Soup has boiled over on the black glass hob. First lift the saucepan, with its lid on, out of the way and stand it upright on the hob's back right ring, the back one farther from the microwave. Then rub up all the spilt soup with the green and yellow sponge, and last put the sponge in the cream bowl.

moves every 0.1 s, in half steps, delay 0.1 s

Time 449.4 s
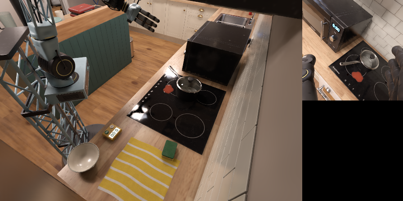C547 R502599511586550496514468406152t500408676i530590678m500590678r470590678e384496440

hold
Ri500503499r500503499
Ri500513494r500513494
Ri500520490r500520490
Ri500527483r500527483
Ri500521485r500521485
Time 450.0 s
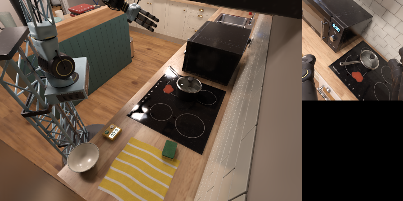C547 R502599511586550496514468406152t500407676i530611668m500590678r470611668e384496440

Ri500513490r500513490
Ri500507494r500507494
hold
Ri500501499r500501499
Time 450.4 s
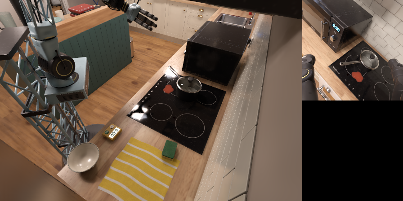C547 R502599511586550496514468406152t500407676i530624657m500590678r470624657e384496440

R507508496500504500500t500504500m500497500
R516518491502510501500t500507500m500493500
R531536486504520501500t500510500m500490500
R544550480506528500500t500510499m500490499
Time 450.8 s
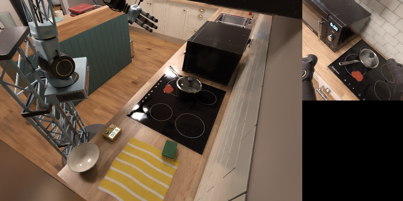C547 R504601509586551492510469405148t500413676i530625657m500584679r470625657e385497442

R554562477508532500500t500509499m500490499
R558566476508534500500t500508500m500490500
R555568475508534500500t500507500m500490500
R555568475508534500500t500506500m500490500
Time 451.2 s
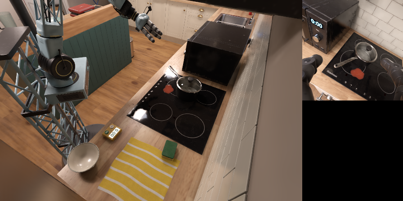C547 R517617504581552472483475405121t500425676i530625657m500569678r470625657e401503461

R554568473510534499500t500507500m500489500
R554568473510534497500t500507500m500489500
R554568473510534497500t500508499m500489500
R554570473510534497500t500509499m500489500
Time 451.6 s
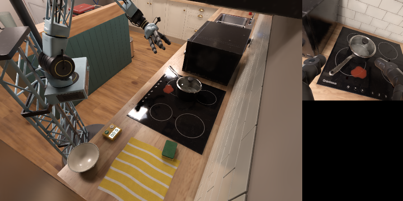C547 R528632497572554456458483411100t500433676i530625657m500556678r470625657e415513475

R556570470510534497500t500509500m500489500
R556572470510532497500t500509500m500489500e566560551
R554572471511532495500t500509500m500489500
R554572471511532495500t500509500m500495500
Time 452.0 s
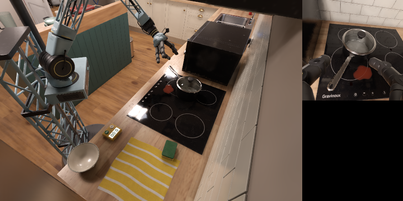C547 R540647491561556443437491423076t500443676i530625657m500542678r470625657e430526486

R553570467511532495500t500509500m500495500
R553570467511532495500t500510500m500496500
R544560474509526495500t500511500
R534546481505520496500t500501500
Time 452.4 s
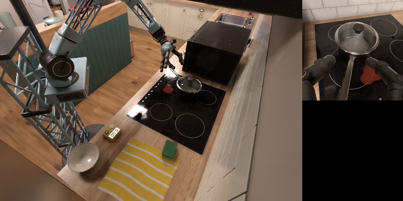C547 R551662485548558434420498440060t500454676i530625657m500537678r470625657e445540491

R519526488504512499500t500508499i500497503m500486497r500497503
Rt500502500i500499500m500499500r500499500
R499500498t500505500
Rt500503500i500502498r500502498
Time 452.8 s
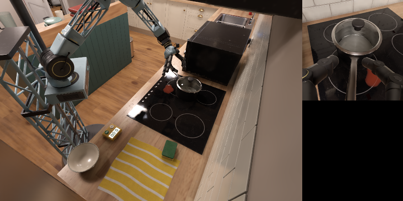C547 R553665483545559433417500444052t500458676i530621660m500533678r470621660e449544491

Rt500500501i500504496m500501500r500504496
R501510496502500501500t500502500m500496500
R503526491505502503500t500505500m500495500
R506542486507502504500t500509500m500495500
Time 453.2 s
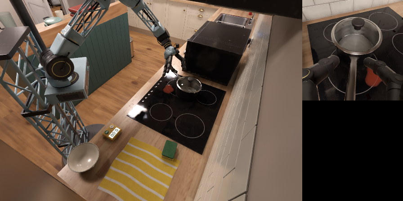C547 R554668482544560433417500445048t500461676i530620661m500532678r470620661e450545491

R508554485507502504500t500510500m500495500
R503556489507502502500t500505500m500496500e520526504
R500552494m500500501e516528510
R499546498t500505499i500503497m500492498r500503497e512526511
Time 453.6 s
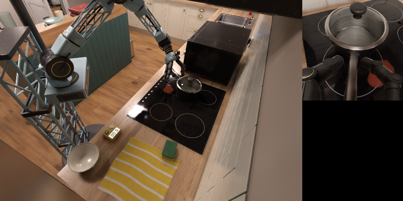C547 R555678480542564435416501446036t500469676i530620661m500528678r470620661e454549491

R500540500t500502500i500505496m500499500r500505496e512524511
R500528500t500504499i500504496m500495499r500504496e509516508
Rt500501500i500505496m500502501r500505496e503506503
Ri500505496r500505496
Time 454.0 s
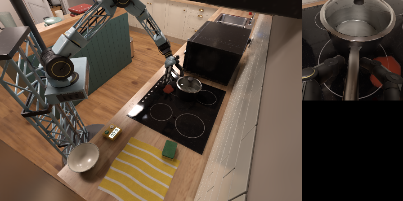C547 R555685480542564435416501446029t500472675i530621661m500524677r470621661e456554493

Rt500501501i500504496m500499501r500504496
R499500498501500502500t500504500m500495500
Rt500505500
Rt500505500m500495500
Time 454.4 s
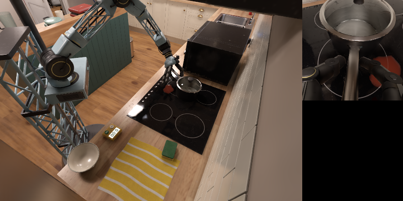C547 R554685480541564436416500446024t500475676i530624657m500521678r470624657e456554492

Rt500505500m500495500
Rt500505500m500495500
Rt500505500m500495500
Rt500505500m500495500
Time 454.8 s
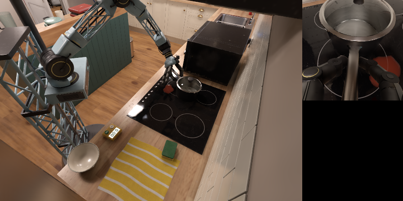C547 R554685480541564436416500446012t500480676i530624657m500516678r470624657e456554492

Rt500505500m500495500
Rt500505500m500495500
Rt500505500m500495500
Rt500505500m500495500
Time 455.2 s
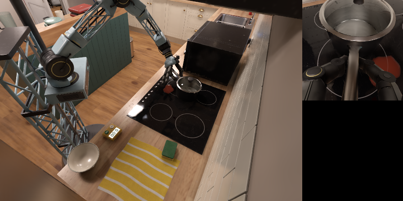C547 R554685480541564436416500446001t500486676i530624657m500510678r470624657e456554492

R500500500498500499500t500505500
R500496500494500495500t500501500m500497499
R501492502489500493500t500507497i500497503m500488495r500497503
R499486502484500490500t500503498i500493506m500493497r500493506
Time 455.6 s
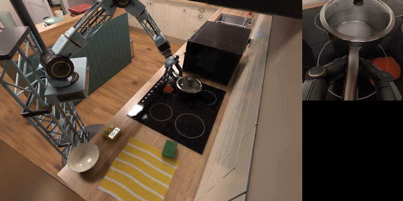C547 R554685480543561433416500446000t500488676i530624657m500508678r470624657e455555495

R499482502482500489500t500503499i500493506r500493506
R499468502487500491500i500492506r500492506
R500456500i500493505m500495498r500493505
R501444496497500497500t500512495i500494504m500482491r500494504
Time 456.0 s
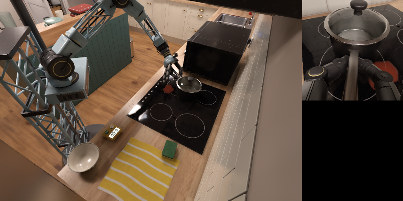C547 R555679480546553429416500446000t500487676i530614665m500508679r470614665e452555498

R499450496t500519491i500493505m500472484r500493505
R498468501493500498500t500522489i500492505m500467481r500492505
Ri500492505r500492505
Ri500492505r500492505
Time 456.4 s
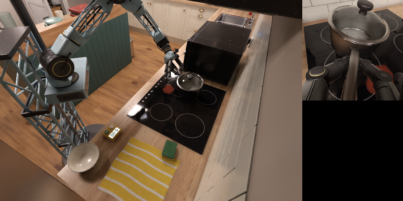C547 R554672480546554429416500445000t500490676i530606671m500505678r470606671e451551496

Ri500492504r500492504
R498496501i500494503r500494503
R498494501493500496500i500496502r500495502
Ri500496502r500496502
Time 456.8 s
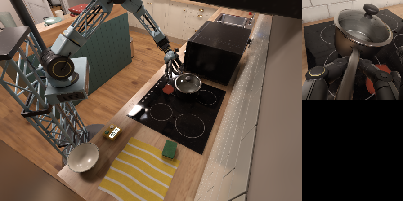C547 R555672480546553429416500446000t500490676i530598675m500506678r470598675e451551496

R498494499491500497500
R499494498e495506512
Re495506510
Re497504509
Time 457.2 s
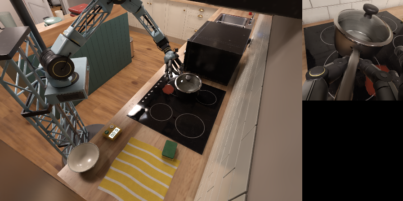C547 R554672480546552428416500446000t500490676i530595676m500506678r470595676e450551497

Re497504509
Re497504509
R500496500493500496500e495506510
R498496492491498499500e494502508
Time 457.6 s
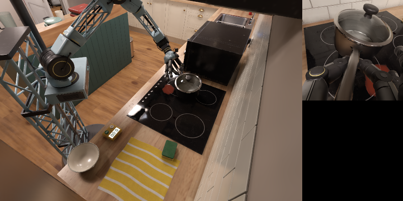C547 R555672480547552428416500446000t500490676i530595676m500506678r470595676e450551497

R494496481490496501500e493496504
R489496464487492504500e490490501
R484496448481488508500e489486497
R482496434480484510500e486482494
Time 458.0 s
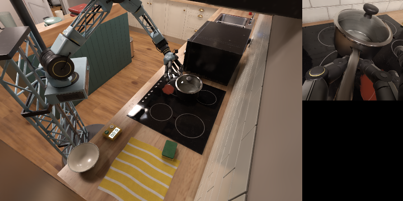C547 R553672473549550428420493440000t500489676i530595676m500506678r470595676e450549495

R480494427478482511500e484478495
R478496421480480508500e484476495
R477496419484480503500e482476495
R479496417489480499500e479476494
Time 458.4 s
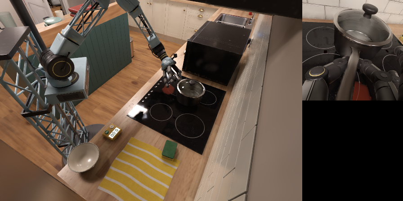C547 R549672456556547432431481430000t500489676i530595676m500506678r470595676e447543491

R476496415493480498500e481476493
R476494415493480498500e485476492
R476494415493480496500e493478485
R477496417494480495500e503480474
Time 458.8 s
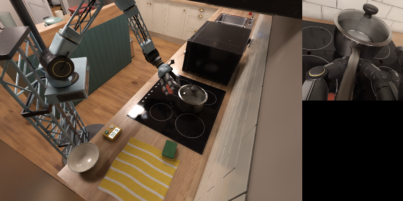C547 R545672440564547440441479422000t500489676i530595676m500506678r470595676e445539488

R477496417494480495500e510482465
R477496419494480495500e517482453
R479496418494480495500e524484442
R479496418494480495500e530484432
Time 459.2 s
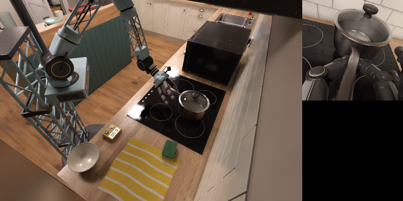C547 R540672421573548451455479413000t500489676i530595676m500506678r470595676e448533475

R479494417494480495500e531486424
R478500421496480495500e534494425
R481510431496482495500e538506432
R487518450496486495500e540520452
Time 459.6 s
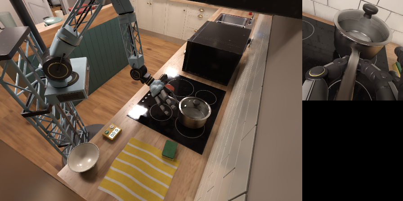C547 R536673404579548462468479408000t500489676i530595676m500506678r470595676e455531458

R494524473e538528480
R497520490498496492500e532528503
R498510499e522520510
Re507510508
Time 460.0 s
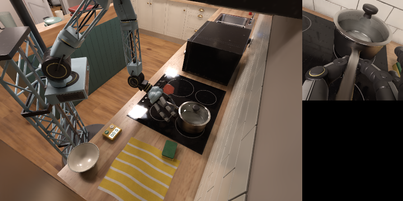C547 R535678401580548465472479406000t500489676i530595676m500506678r470595676e460534454

R498496501498500492500e505506509
Re502506508
R500496500e505504509
Re507504510
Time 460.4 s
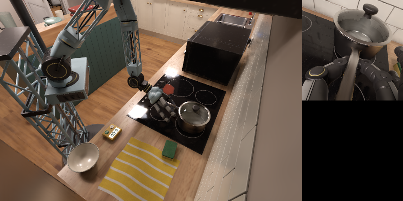C547 R535678401581548466472480406000t500489676i530595676m500506678r470595676e460535454

hold
R498502501
R494514502e519520513
R494520502e523526514
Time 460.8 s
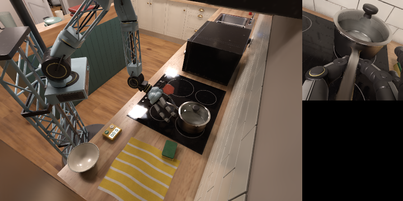C547 R535679401581548465472480406000t500489676i530595676m500506678r470595676e461535454

R496520501e522524512
R498514501498500494500e517516507
R498512499502500499500e506502500
R499510498504500505500e500490494
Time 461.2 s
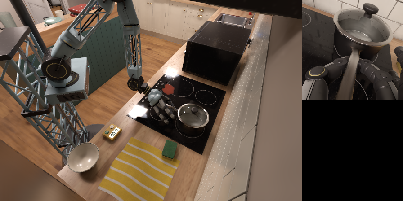C547 R534683401581548466472481406000t500489676i530595676m500506678r470595676e464539455

R499512498504500507500e497486490
R502514499508500512500e495488491
Rt500517492m500474485e497494497
Ri500502499r500502499
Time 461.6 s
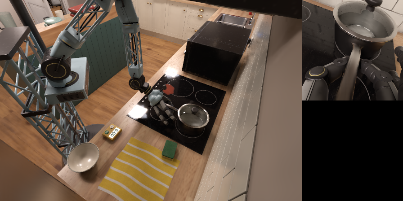C547 R534685401576556468473484405000t500489676i530595676m500506678r470595676e462536452

Rr500503499
Rt500518491i500502499m500473484
Ri500502499
Rt500517491i500500499m500474485r500499500
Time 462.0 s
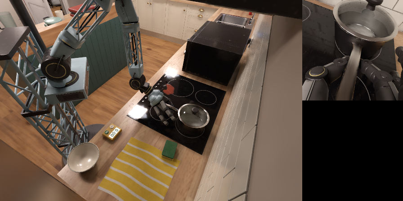C547 R534686401576557468473484405000t500489676i530597675m500506678r470598675e462536452

Rt500513493i500495502m500479488r500496501
Rt500506495i500502499m500488492r500504498
Rt500490499i500518490m500508498r500517491
Rt500479501i500528482m500523501r500522487
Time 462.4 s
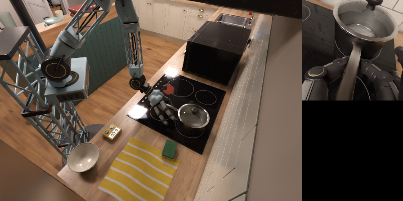C547 R534686401576557468473483405000t500488675i530597675m500507677r470599675e462536452

Rt500478501i500520487m500524502r500516489
Rt500485501i500513490r500511491
Rt500494500m500506500r500509492
hold
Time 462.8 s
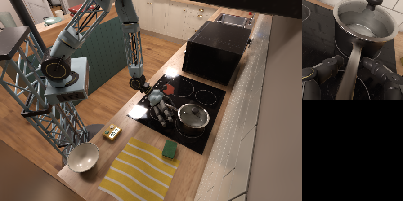C547 R534685401576557468473483405039t500468676i530623658m500530678r470621660e462536452

hold
Rt500501500m500499500
hold
hold
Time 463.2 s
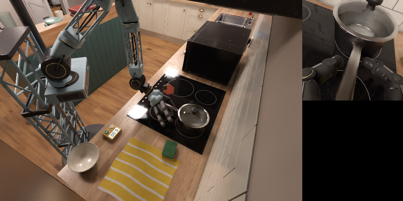C547 R534685401576557468473483405038t500468676i530624657m500530678r470624657e462536452

R495480497t500496500m500504500
R488456495t500493500m500507500
R477436486500508500500t500490500m500510500
R471432473502516501500t500489500m500511500
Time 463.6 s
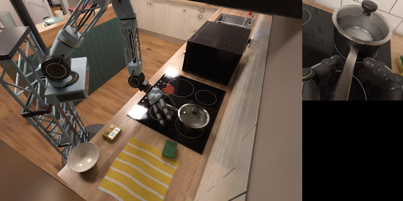C547 R532679400576556468472483405047t500464676i530624657m500534678r470624657e459532451

R466446462505526503500t500488500m500511500
R463462453507534504500t500488500m500512500
R465472448507538504500t500488500m500512500
R471478446507540504500t500491500e475488527
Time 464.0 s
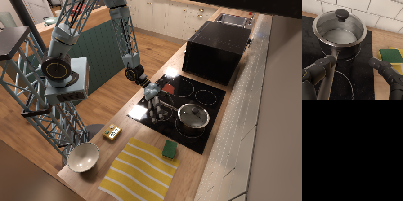C547 R524668389565560454451487414078t500449676i530624657m500550678r470625657e444520450

R481484443507540504500e487500533
R492490438507540504500e501512539
R501494433507540504500e518526551
R509496434507536504500e528542565
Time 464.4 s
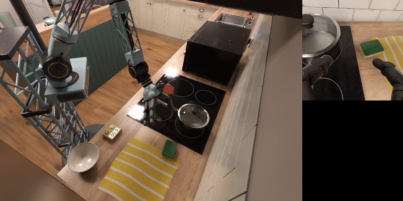C547 R521666376549565441429491431087t500444676i530624657m500554678r470625657e444522457

R511500453506528505500e530546564
R508500470503518503500e523540556
R506500477502514501500
R506500477502512501500
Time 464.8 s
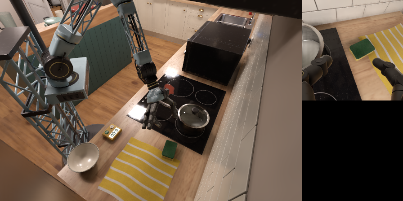C547 R522666367538568437419492443087t500444676i530624657m500554678r470625657e449530468

R504504478502512501500
R504502478501512502500
R506500477501510502500
R509500483502510501500
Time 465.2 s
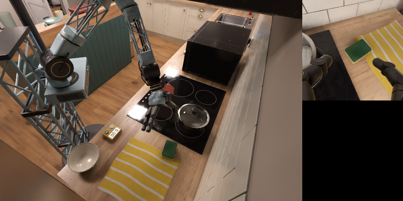C547 R523666363532569436415492449087t500444676i530624657m500554678r470625657e453540479

R506502479502512499500
R505504482500512500500e527584548
R505504482501512502500e525566528
R504504478502512501500e524556516
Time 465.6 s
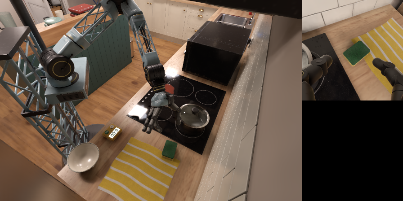C547 R525666359525571434410492457087t500444676i530624657m500554678r470625657e461562495

R505508475502514501500e528558508
R509518468505524503500e544578499
R515530460507532504500e555586483
R517544459510536505500e559582467
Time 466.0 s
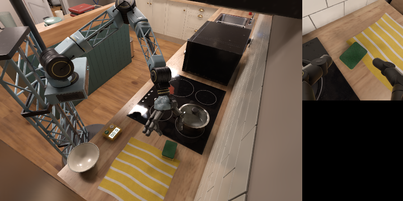C547 R526670352512574434404492473087t500444676i530624657m500554678r470625657e469578495

R515548466507536504500e552576465
R512542478505528503500e540568473
R509532489504518501500
R503516495
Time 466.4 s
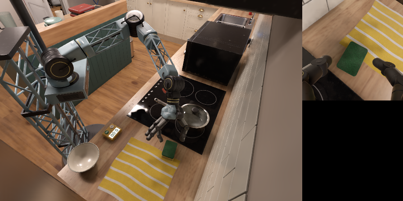C547 R529679347497577436401491494087t500444676i530624657m500554678r470625657e478592489

R499504498502502499500
hold
hold
hold
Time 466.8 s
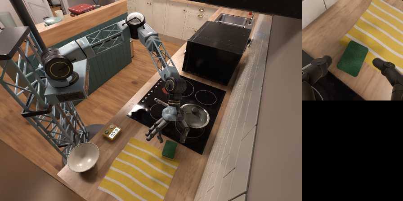C547 R529680347496577436401491495087t500444676i530624657m500554678r470625657e479593488

hold
hold
R501502502
hold
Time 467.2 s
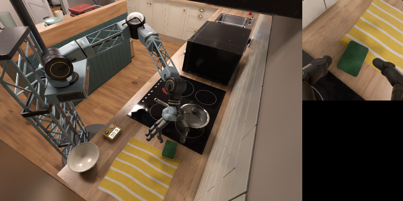C547 R529680347496577436401491495087t500444676i530624657m500554678r470625657e479593488

hold
hold
R496514487t500503500m500498500
R491530476500498500500t500502500m500497500r500500501
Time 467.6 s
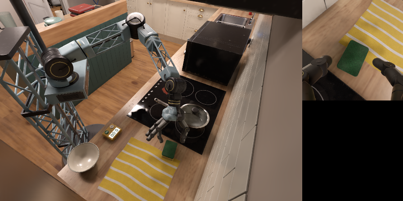C547 R529680347496577436401491495087t500444676i530624657m500554678r470625657e479593488

R490542474t500507500i500497503m500491499r500497503
R492542481t500503500i500501500m500498500r500500501
R496540493t500502500m500497500
R499534496m500501500r500501499
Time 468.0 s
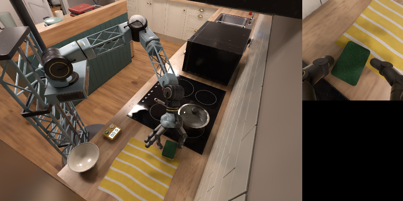C547 R527690342497577436401491494078t500448676i530624657m500549678r470625657e482596484

R498522501
hold
R500498500r500503497
Rt500502500m500498500r500502498
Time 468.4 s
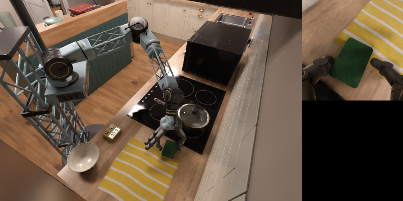C547 R527692342497577436401491494078t500448676i530623658m500549678r470622659e482597483

Rt500505500m500495500
Rt500509500m500491500
Rt500511500m500489500r500503497
Rt500512500m500488500
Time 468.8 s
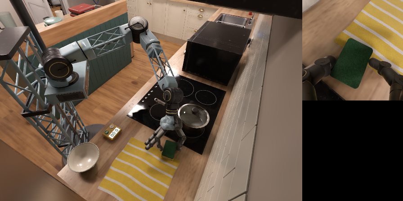C547 R527692342497577436401491494064t500455676i530623658m500542678r470621660e482597483

Rt500502500m500497500
Rt500507499i500499501m500489498r500501499
Rt500512497i500495504m500481495r500497502
R500498500t500515497i500491507m500479495r500494505
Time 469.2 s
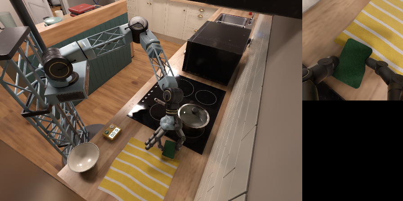C547 R527692342497577436401491494054t500459676i530623659m500536678r470620661e482597483

R500478500t500514498i500492506m500482496r500493505
R500458500t500512498i500492506m500485497r500495503
R498448501t500510498i500492505r500496503
R498452501t500507499i500492505m500493499r500493504
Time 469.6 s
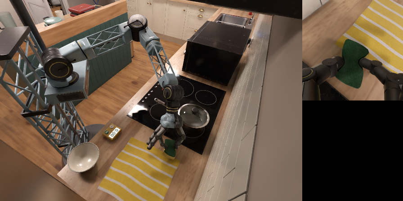C547 R527686342497577436401491494032t500469675i530612667m500524676r470610668e482594484

R500468500t500504500i500492505m500496500
Rt500503500i500492505m500498500r500497502
Rt500502500i500496502m500498500r500498501
Rt500502500i500501499m500498499r500501499
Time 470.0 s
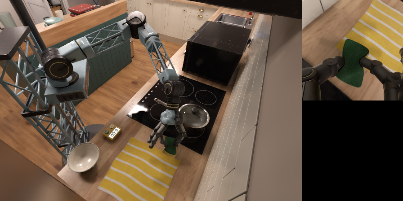C547 R527681342497577436401491494034t500469675i530602673m500527678r470605672e480590484

Rt500502500i500507496m500497499r500505497
Rt500502500i500510494m500497499r500508495
Rt500502500i500509494r500508495
R500486500500496500500i500508494m500497500r500507495
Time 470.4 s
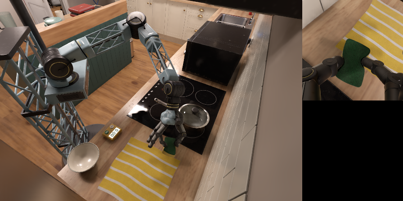C547 R527681342497577436401491494039t500468676i530611668m500530678r470611668e480591484

R499464504500492500500t500502500i500507495r500506495
R499436517502488499500i500506496m500496499r500506495e473444514
R502414533500482500500i500504497
R500414556500478500500i500503498
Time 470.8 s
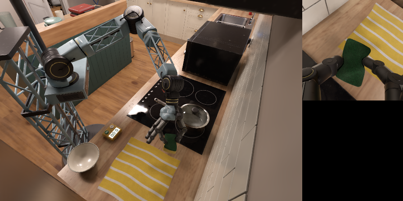C547 R527669346503577437402491484042t500467677i530619662m500532679r470619662e475579487

R501432579500476500500i500502498r500502498
R502458597500478500500
R505480607500478500500i500502498r500502499
R504494610500480500500
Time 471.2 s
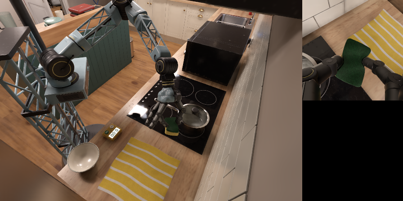C547 R528659366514578439406491467042t500467677i530617664m500532679r470621660e459565499

R504498610500482500500
R505500611501482502500
R505500611501482502500r500501499
R504500610500480500500
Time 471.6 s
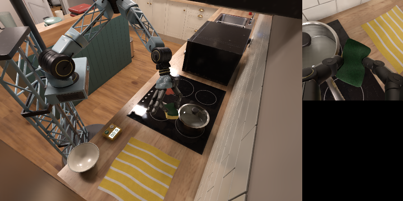C547 R529659390522578441411491454042t500467677i530620662m500532679r470622660e443562512

R507500611500480500500
R505500611500482500500e431502548
R505500611500482500500r500499500e430504546
R504500610502480499500e433500539
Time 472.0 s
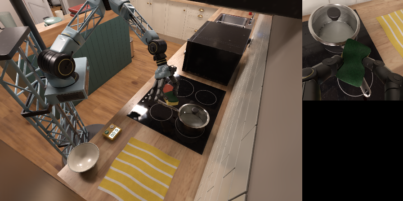C547 R530658414531577444419491442042t500467677i530620662m500532679r470622659e428562523

R504500610502480499500e433498533
R504502610500480500500r500501500
R506506609501480502500
R505520599501480502500
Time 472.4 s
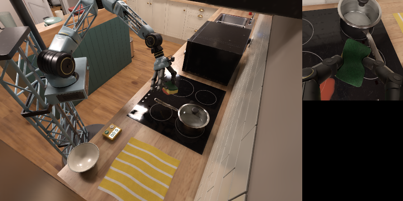C547 R531659434538577449427491432042t500467677i530620662m500532679r470623659e416563528

R504540582502478499500r500500499
R501560558502478499500
R499572530502482499500r500501499
R501580510500484500500
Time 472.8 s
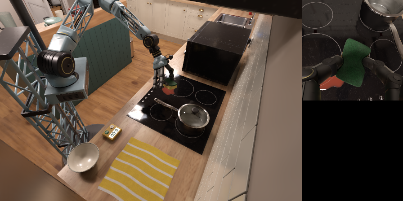C547 R531668450545577456438491422042t500467677i530620661m500532679r470619662e410562530

R501578502500486500500
R498574499502486499500
R497570497502488499500
R499554496502492499500
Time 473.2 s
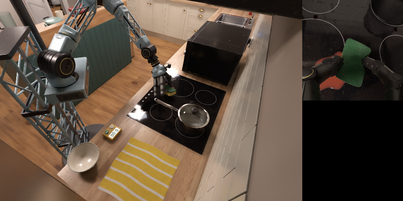C547 R531687451550577461448491415042t500467677i530620661m500532679r470620661e424554520

R500536500
R498518501
R498510501m500495499
hold
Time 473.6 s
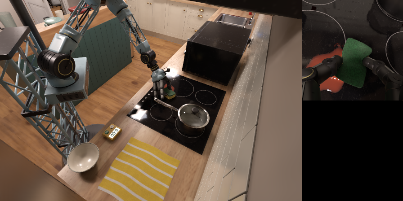C547 R531692451551577462449491414043t500467677i530620661m500533679r470620661e429553516

hold
R502502501
R517502514
R533502532
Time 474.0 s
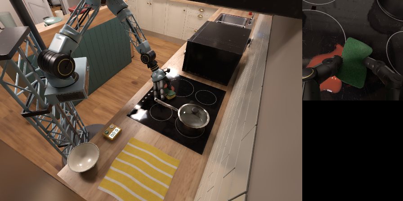C547 R532692452551577462449491414044t500467677i530620661m500534679r470620661e429553515

R548502548
R560502559
R563502562500498500500
R559502564
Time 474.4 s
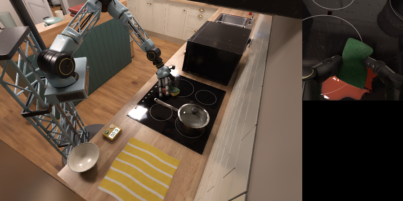C547 R544692464550577462449491414044t500467677i530620661m500534679r470620661e424572530

R531502566
R496504570
R462502562
R441502541
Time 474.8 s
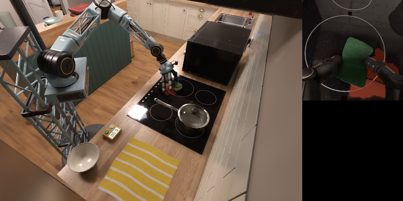C547 R545692477551577462449491414044t500467677i530620661m500534679r470620661e415582537

R438502494
R442502453
R446502431
R450500425
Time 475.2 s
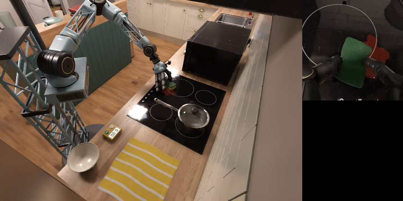C547 R534692473551577462450491414044t500466677i530620661m500534679r470620661e410575537

R463502421501502502500
R484502421
R521502437
R552500465
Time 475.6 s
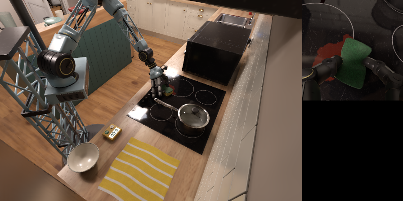C547 R528692458551577463450492414044t500466677i530620661m500533679r470620661e420556523

R565502507
R565502541
R562502560
R559502564
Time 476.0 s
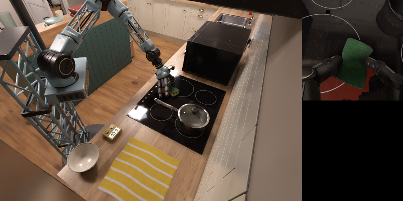C547 R543692463550578462449491414044t500467677i530620661m500534679r470620661e424570529

R541502567
R513502571
R477502568
R449502551
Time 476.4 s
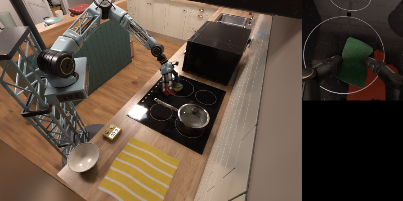C547 R547692475550578462449491414044t500467677i530620661m500534679r470620661e420581535

R437502507
R440502462
R444502433
R446502426
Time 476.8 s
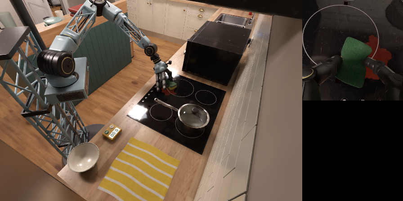C547 R534692472551577462449492414044t500466677i530620661m500534679r470620661e411572535

R448502424
R450502425
R457502434
R465502448
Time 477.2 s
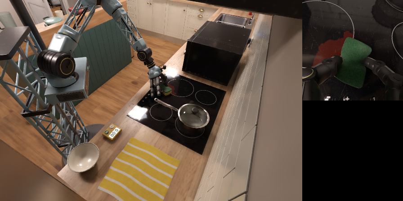C547 R523692458551577463450492414044t500466677i530620661m500533679r470620661e420552520

R479502471
hold
hold
hold
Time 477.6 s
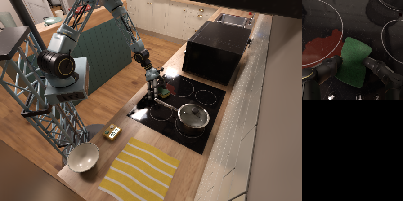C547 R521692454551578463450492414044t500466677i530620661m500533679r470620661e423547515

R501480496
R499456496500502500500
R498434499500506500500
R499422498500508500500e421520549
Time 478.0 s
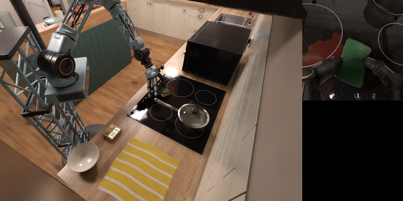C547 R520684453550578462448492415043t500466677i530620661m500533679r470620661e414548520

R500410500502512499500e422522545
R498398494502516499500
R497390497502518499500
R497390497502518499500
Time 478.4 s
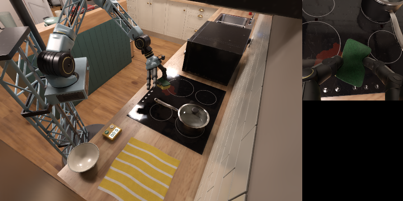C547 R520663453546579459439494421043t500466677i530620661m500533679r470620661e398552528

R497392490502518499500
R496390487502520499500
R485396479501522502500
R475404466501522502500
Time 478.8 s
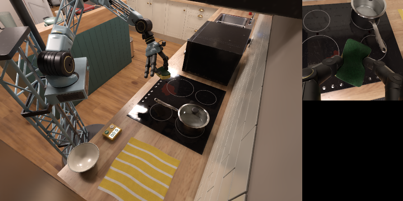C547 R519642451541579455430496428043t500467677i530620661m500533679r470620661e391554530

R460422445502524499500
R449444428504524499500
R440466418502522501500
R436484413502520501500
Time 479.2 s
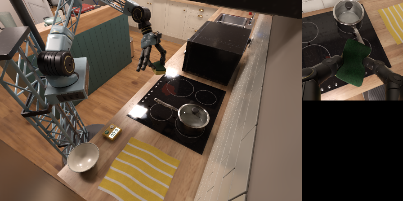C547 R509628439533581451419497441043t500467677i530620661m500533679r470620661e388552530

R434496413502520499500
R431500412500520500500
R433500412501518502500
R433500412502518501500
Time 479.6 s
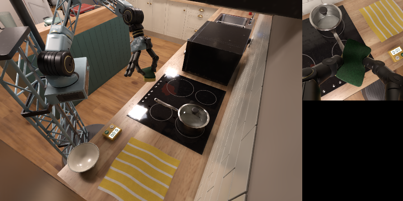C547 R495627421527582449412499452043t500467677i530620661m500533679r470620661e388548527

R433500412502520499500
R432500414500520500500
R434498413501518502500
R433498412502518501500
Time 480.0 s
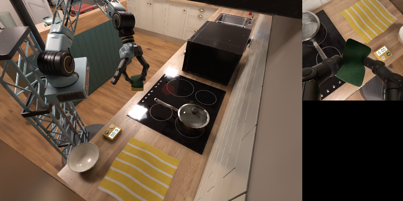C547 R480627402520583448407500464043t500467677i530620661m500533679r470620661e391544523

R433500410502520501500
R432500414500520500500
R434498413500518500500e541472462
R431498412502518501500e544464453
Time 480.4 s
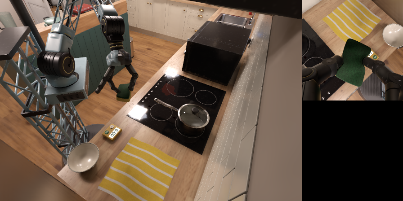C547 R464627382512584448402501478043t500467677i530620661m500533679r470620661e401535514

R433500410502520501500e557476455
R433500412500520500500e561482454
R434498413500518500500e556474443
R431498412501518502500e552466432
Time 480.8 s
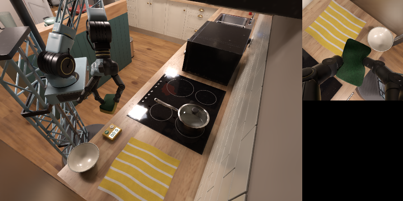C547 R450627363505585448400501491043t500467677i530620661m500533679r470620661e412528502

R431500410502520501500
R433500412500520500500
R435504417500518500500
R441510422501518502500
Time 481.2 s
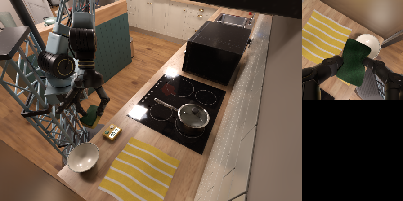C547 R436627345499587450400501505043t500467677i530620661m500533679r470620661e421520483

R447520430502518501500
R460534443502518499500
R466544456500518500500
R473550466500516500500e535494429
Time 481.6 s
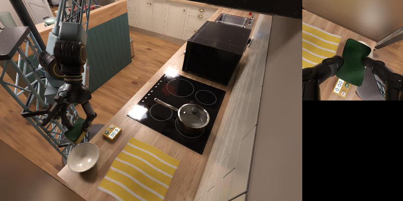C547 R426634332492588453402501518043t500467677i530620661m500533679r470620661e429515465

R484558476500514500500e533496429
R490566480502514499500e538502432
R495572489502514501500e541508435
R499578496502514499500e546514438
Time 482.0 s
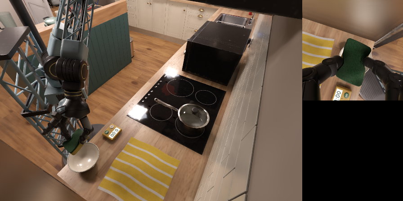C547 R423648328487588455404500528043t500467677i530620661m500533679r470620661e438516450

R500580500502512499500e558528445
R500582500502512499500e562532442
R502576499502512499500e546524438
R500562500502510499500e526514442
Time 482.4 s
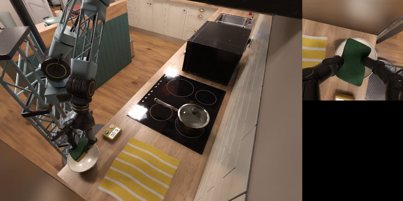C547 R423666328482589457407499537043t500467677i530620661m500533679r470620661e451522438

R498542501501506498500e512508459
R501518502e502500479
R501502502502500499500e496496493
hold
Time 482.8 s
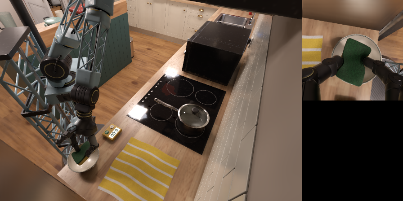C547 R423671328482589459408500540043t500467677i530620661m500533679r470620661e453523432

hold
hold
R491512499
R483528499
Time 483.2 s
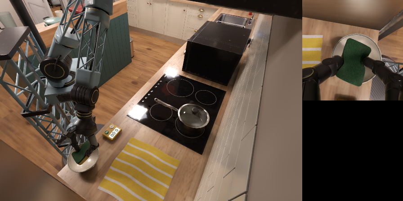C547 R423672328482589459408499540043t500467677i530620661m500533679r470620661e452523430

R482536497499500498500
R487536498
R492536500
R496536501
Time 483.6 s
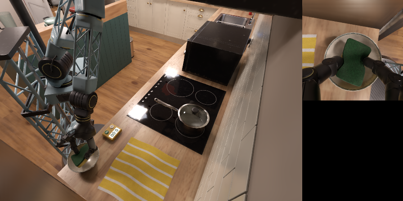C547 R420679328482589459408500540043t500467677i530620661m500533679r470620661e447519418

R500534500
R500530500
R500518500
hold
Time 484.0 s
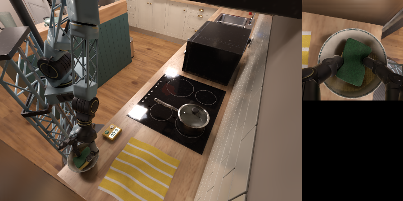C547 R420686328482589458408500540043t500467677i530620661m500533679r470620661e443519404

R501500502
hold
hold
hold
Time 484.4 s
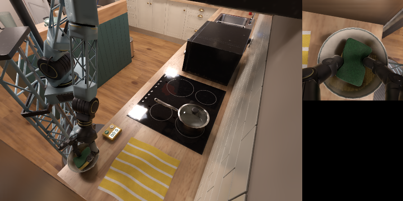C547 R420686328482589459408500540043t500467677i530620661m500533679r470620661e442518402

R498500501
R498502501
hold
hold
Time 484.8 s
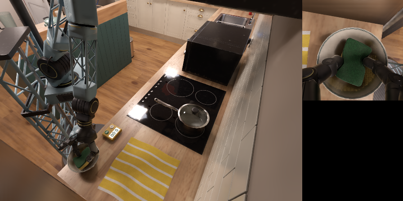C547 R419686328482589459408500540043t500467677i530620661m500533679r470620661e442518401

R500500500498500501500i500505496r500504497
Rt500500499m500498499
Rt500493499m500505499
Rt500487499m500511499r500502498
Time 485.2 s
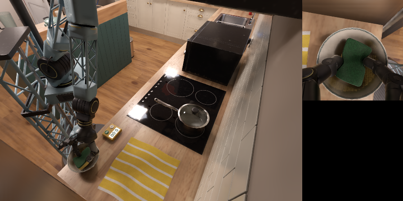C547 R419686328482589458408500540045t500465676i530623658m500534679r470623658e442518401

Rt500488499i500501499m500511499
Rt500490499m500508499
Rm500505500
Rt500498500m500501500
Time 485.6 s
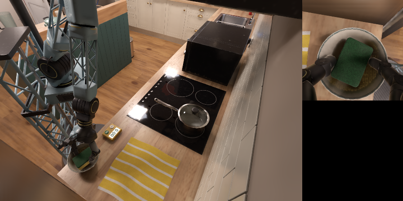C547 R419687328482589458408500540072t500451675i530625657m500547678r470625657e442518401

Rt500501500m500499500
R498488501
R498474501
R501466502t500499500m500502500
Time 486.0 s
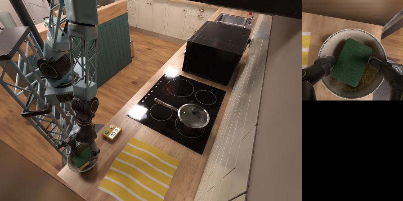C547 R419684328482589458408500540071t500451675i530625657m500546678r470625657e442518405

R502466499t500495500m500505500
R501464498t500492500m500509500
R500464500t500489500m500511500
R501464502m500508500
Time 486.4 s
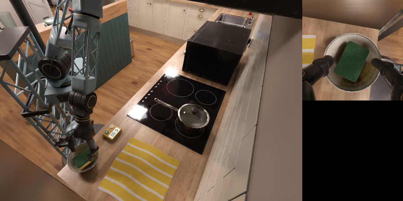C547 R419676328483589458408501540087t500445675i530625657m500554678r470625657e446519420

R500460500e517510564
R499448498e504504570
R500436500e492498571
R501434502e485496567
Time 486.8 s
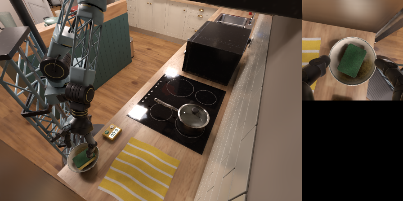C547 R419667328483589458408501540095t500440675i530625657m500558678r470625657e447519431

R500442500
R499452498
R501472498
hold
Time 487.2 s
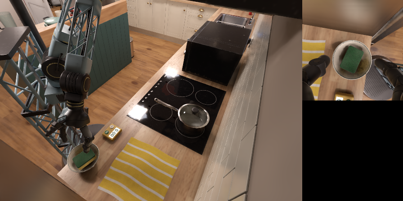C547 R419655328483589458408501540095t500440675i530625657m500558678r470625657e444518443

R499502498
hold
hold
hold
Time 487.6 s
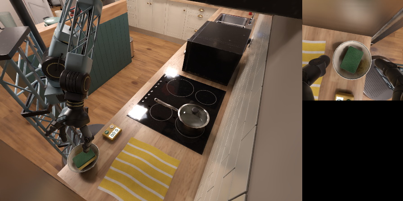C547 R419655328482589458408500540095t500440675i530625657m500558678r470625657e445519444

hold
hold
hold
hold
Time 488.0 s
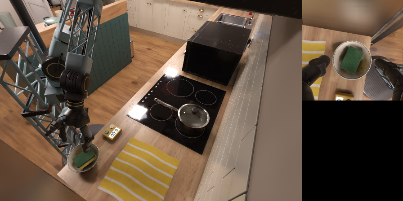C547 R419655328482589458408500540095t500440675i530625657m500558678r470625657e445519444

hold
hold
hold
hold
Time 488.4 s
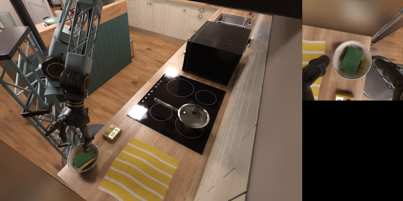C547 R419655328482589458408500540095t500440675i530625657m500558678r470625657e445519444

hold
hold
hold
hold
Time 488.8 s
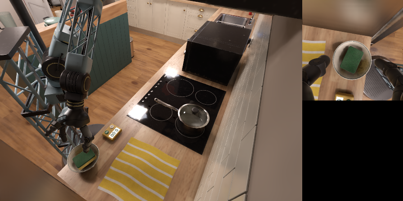C547 R419655328482589458408500540095t500440675i530625657m500558678r470625657e445519444

done
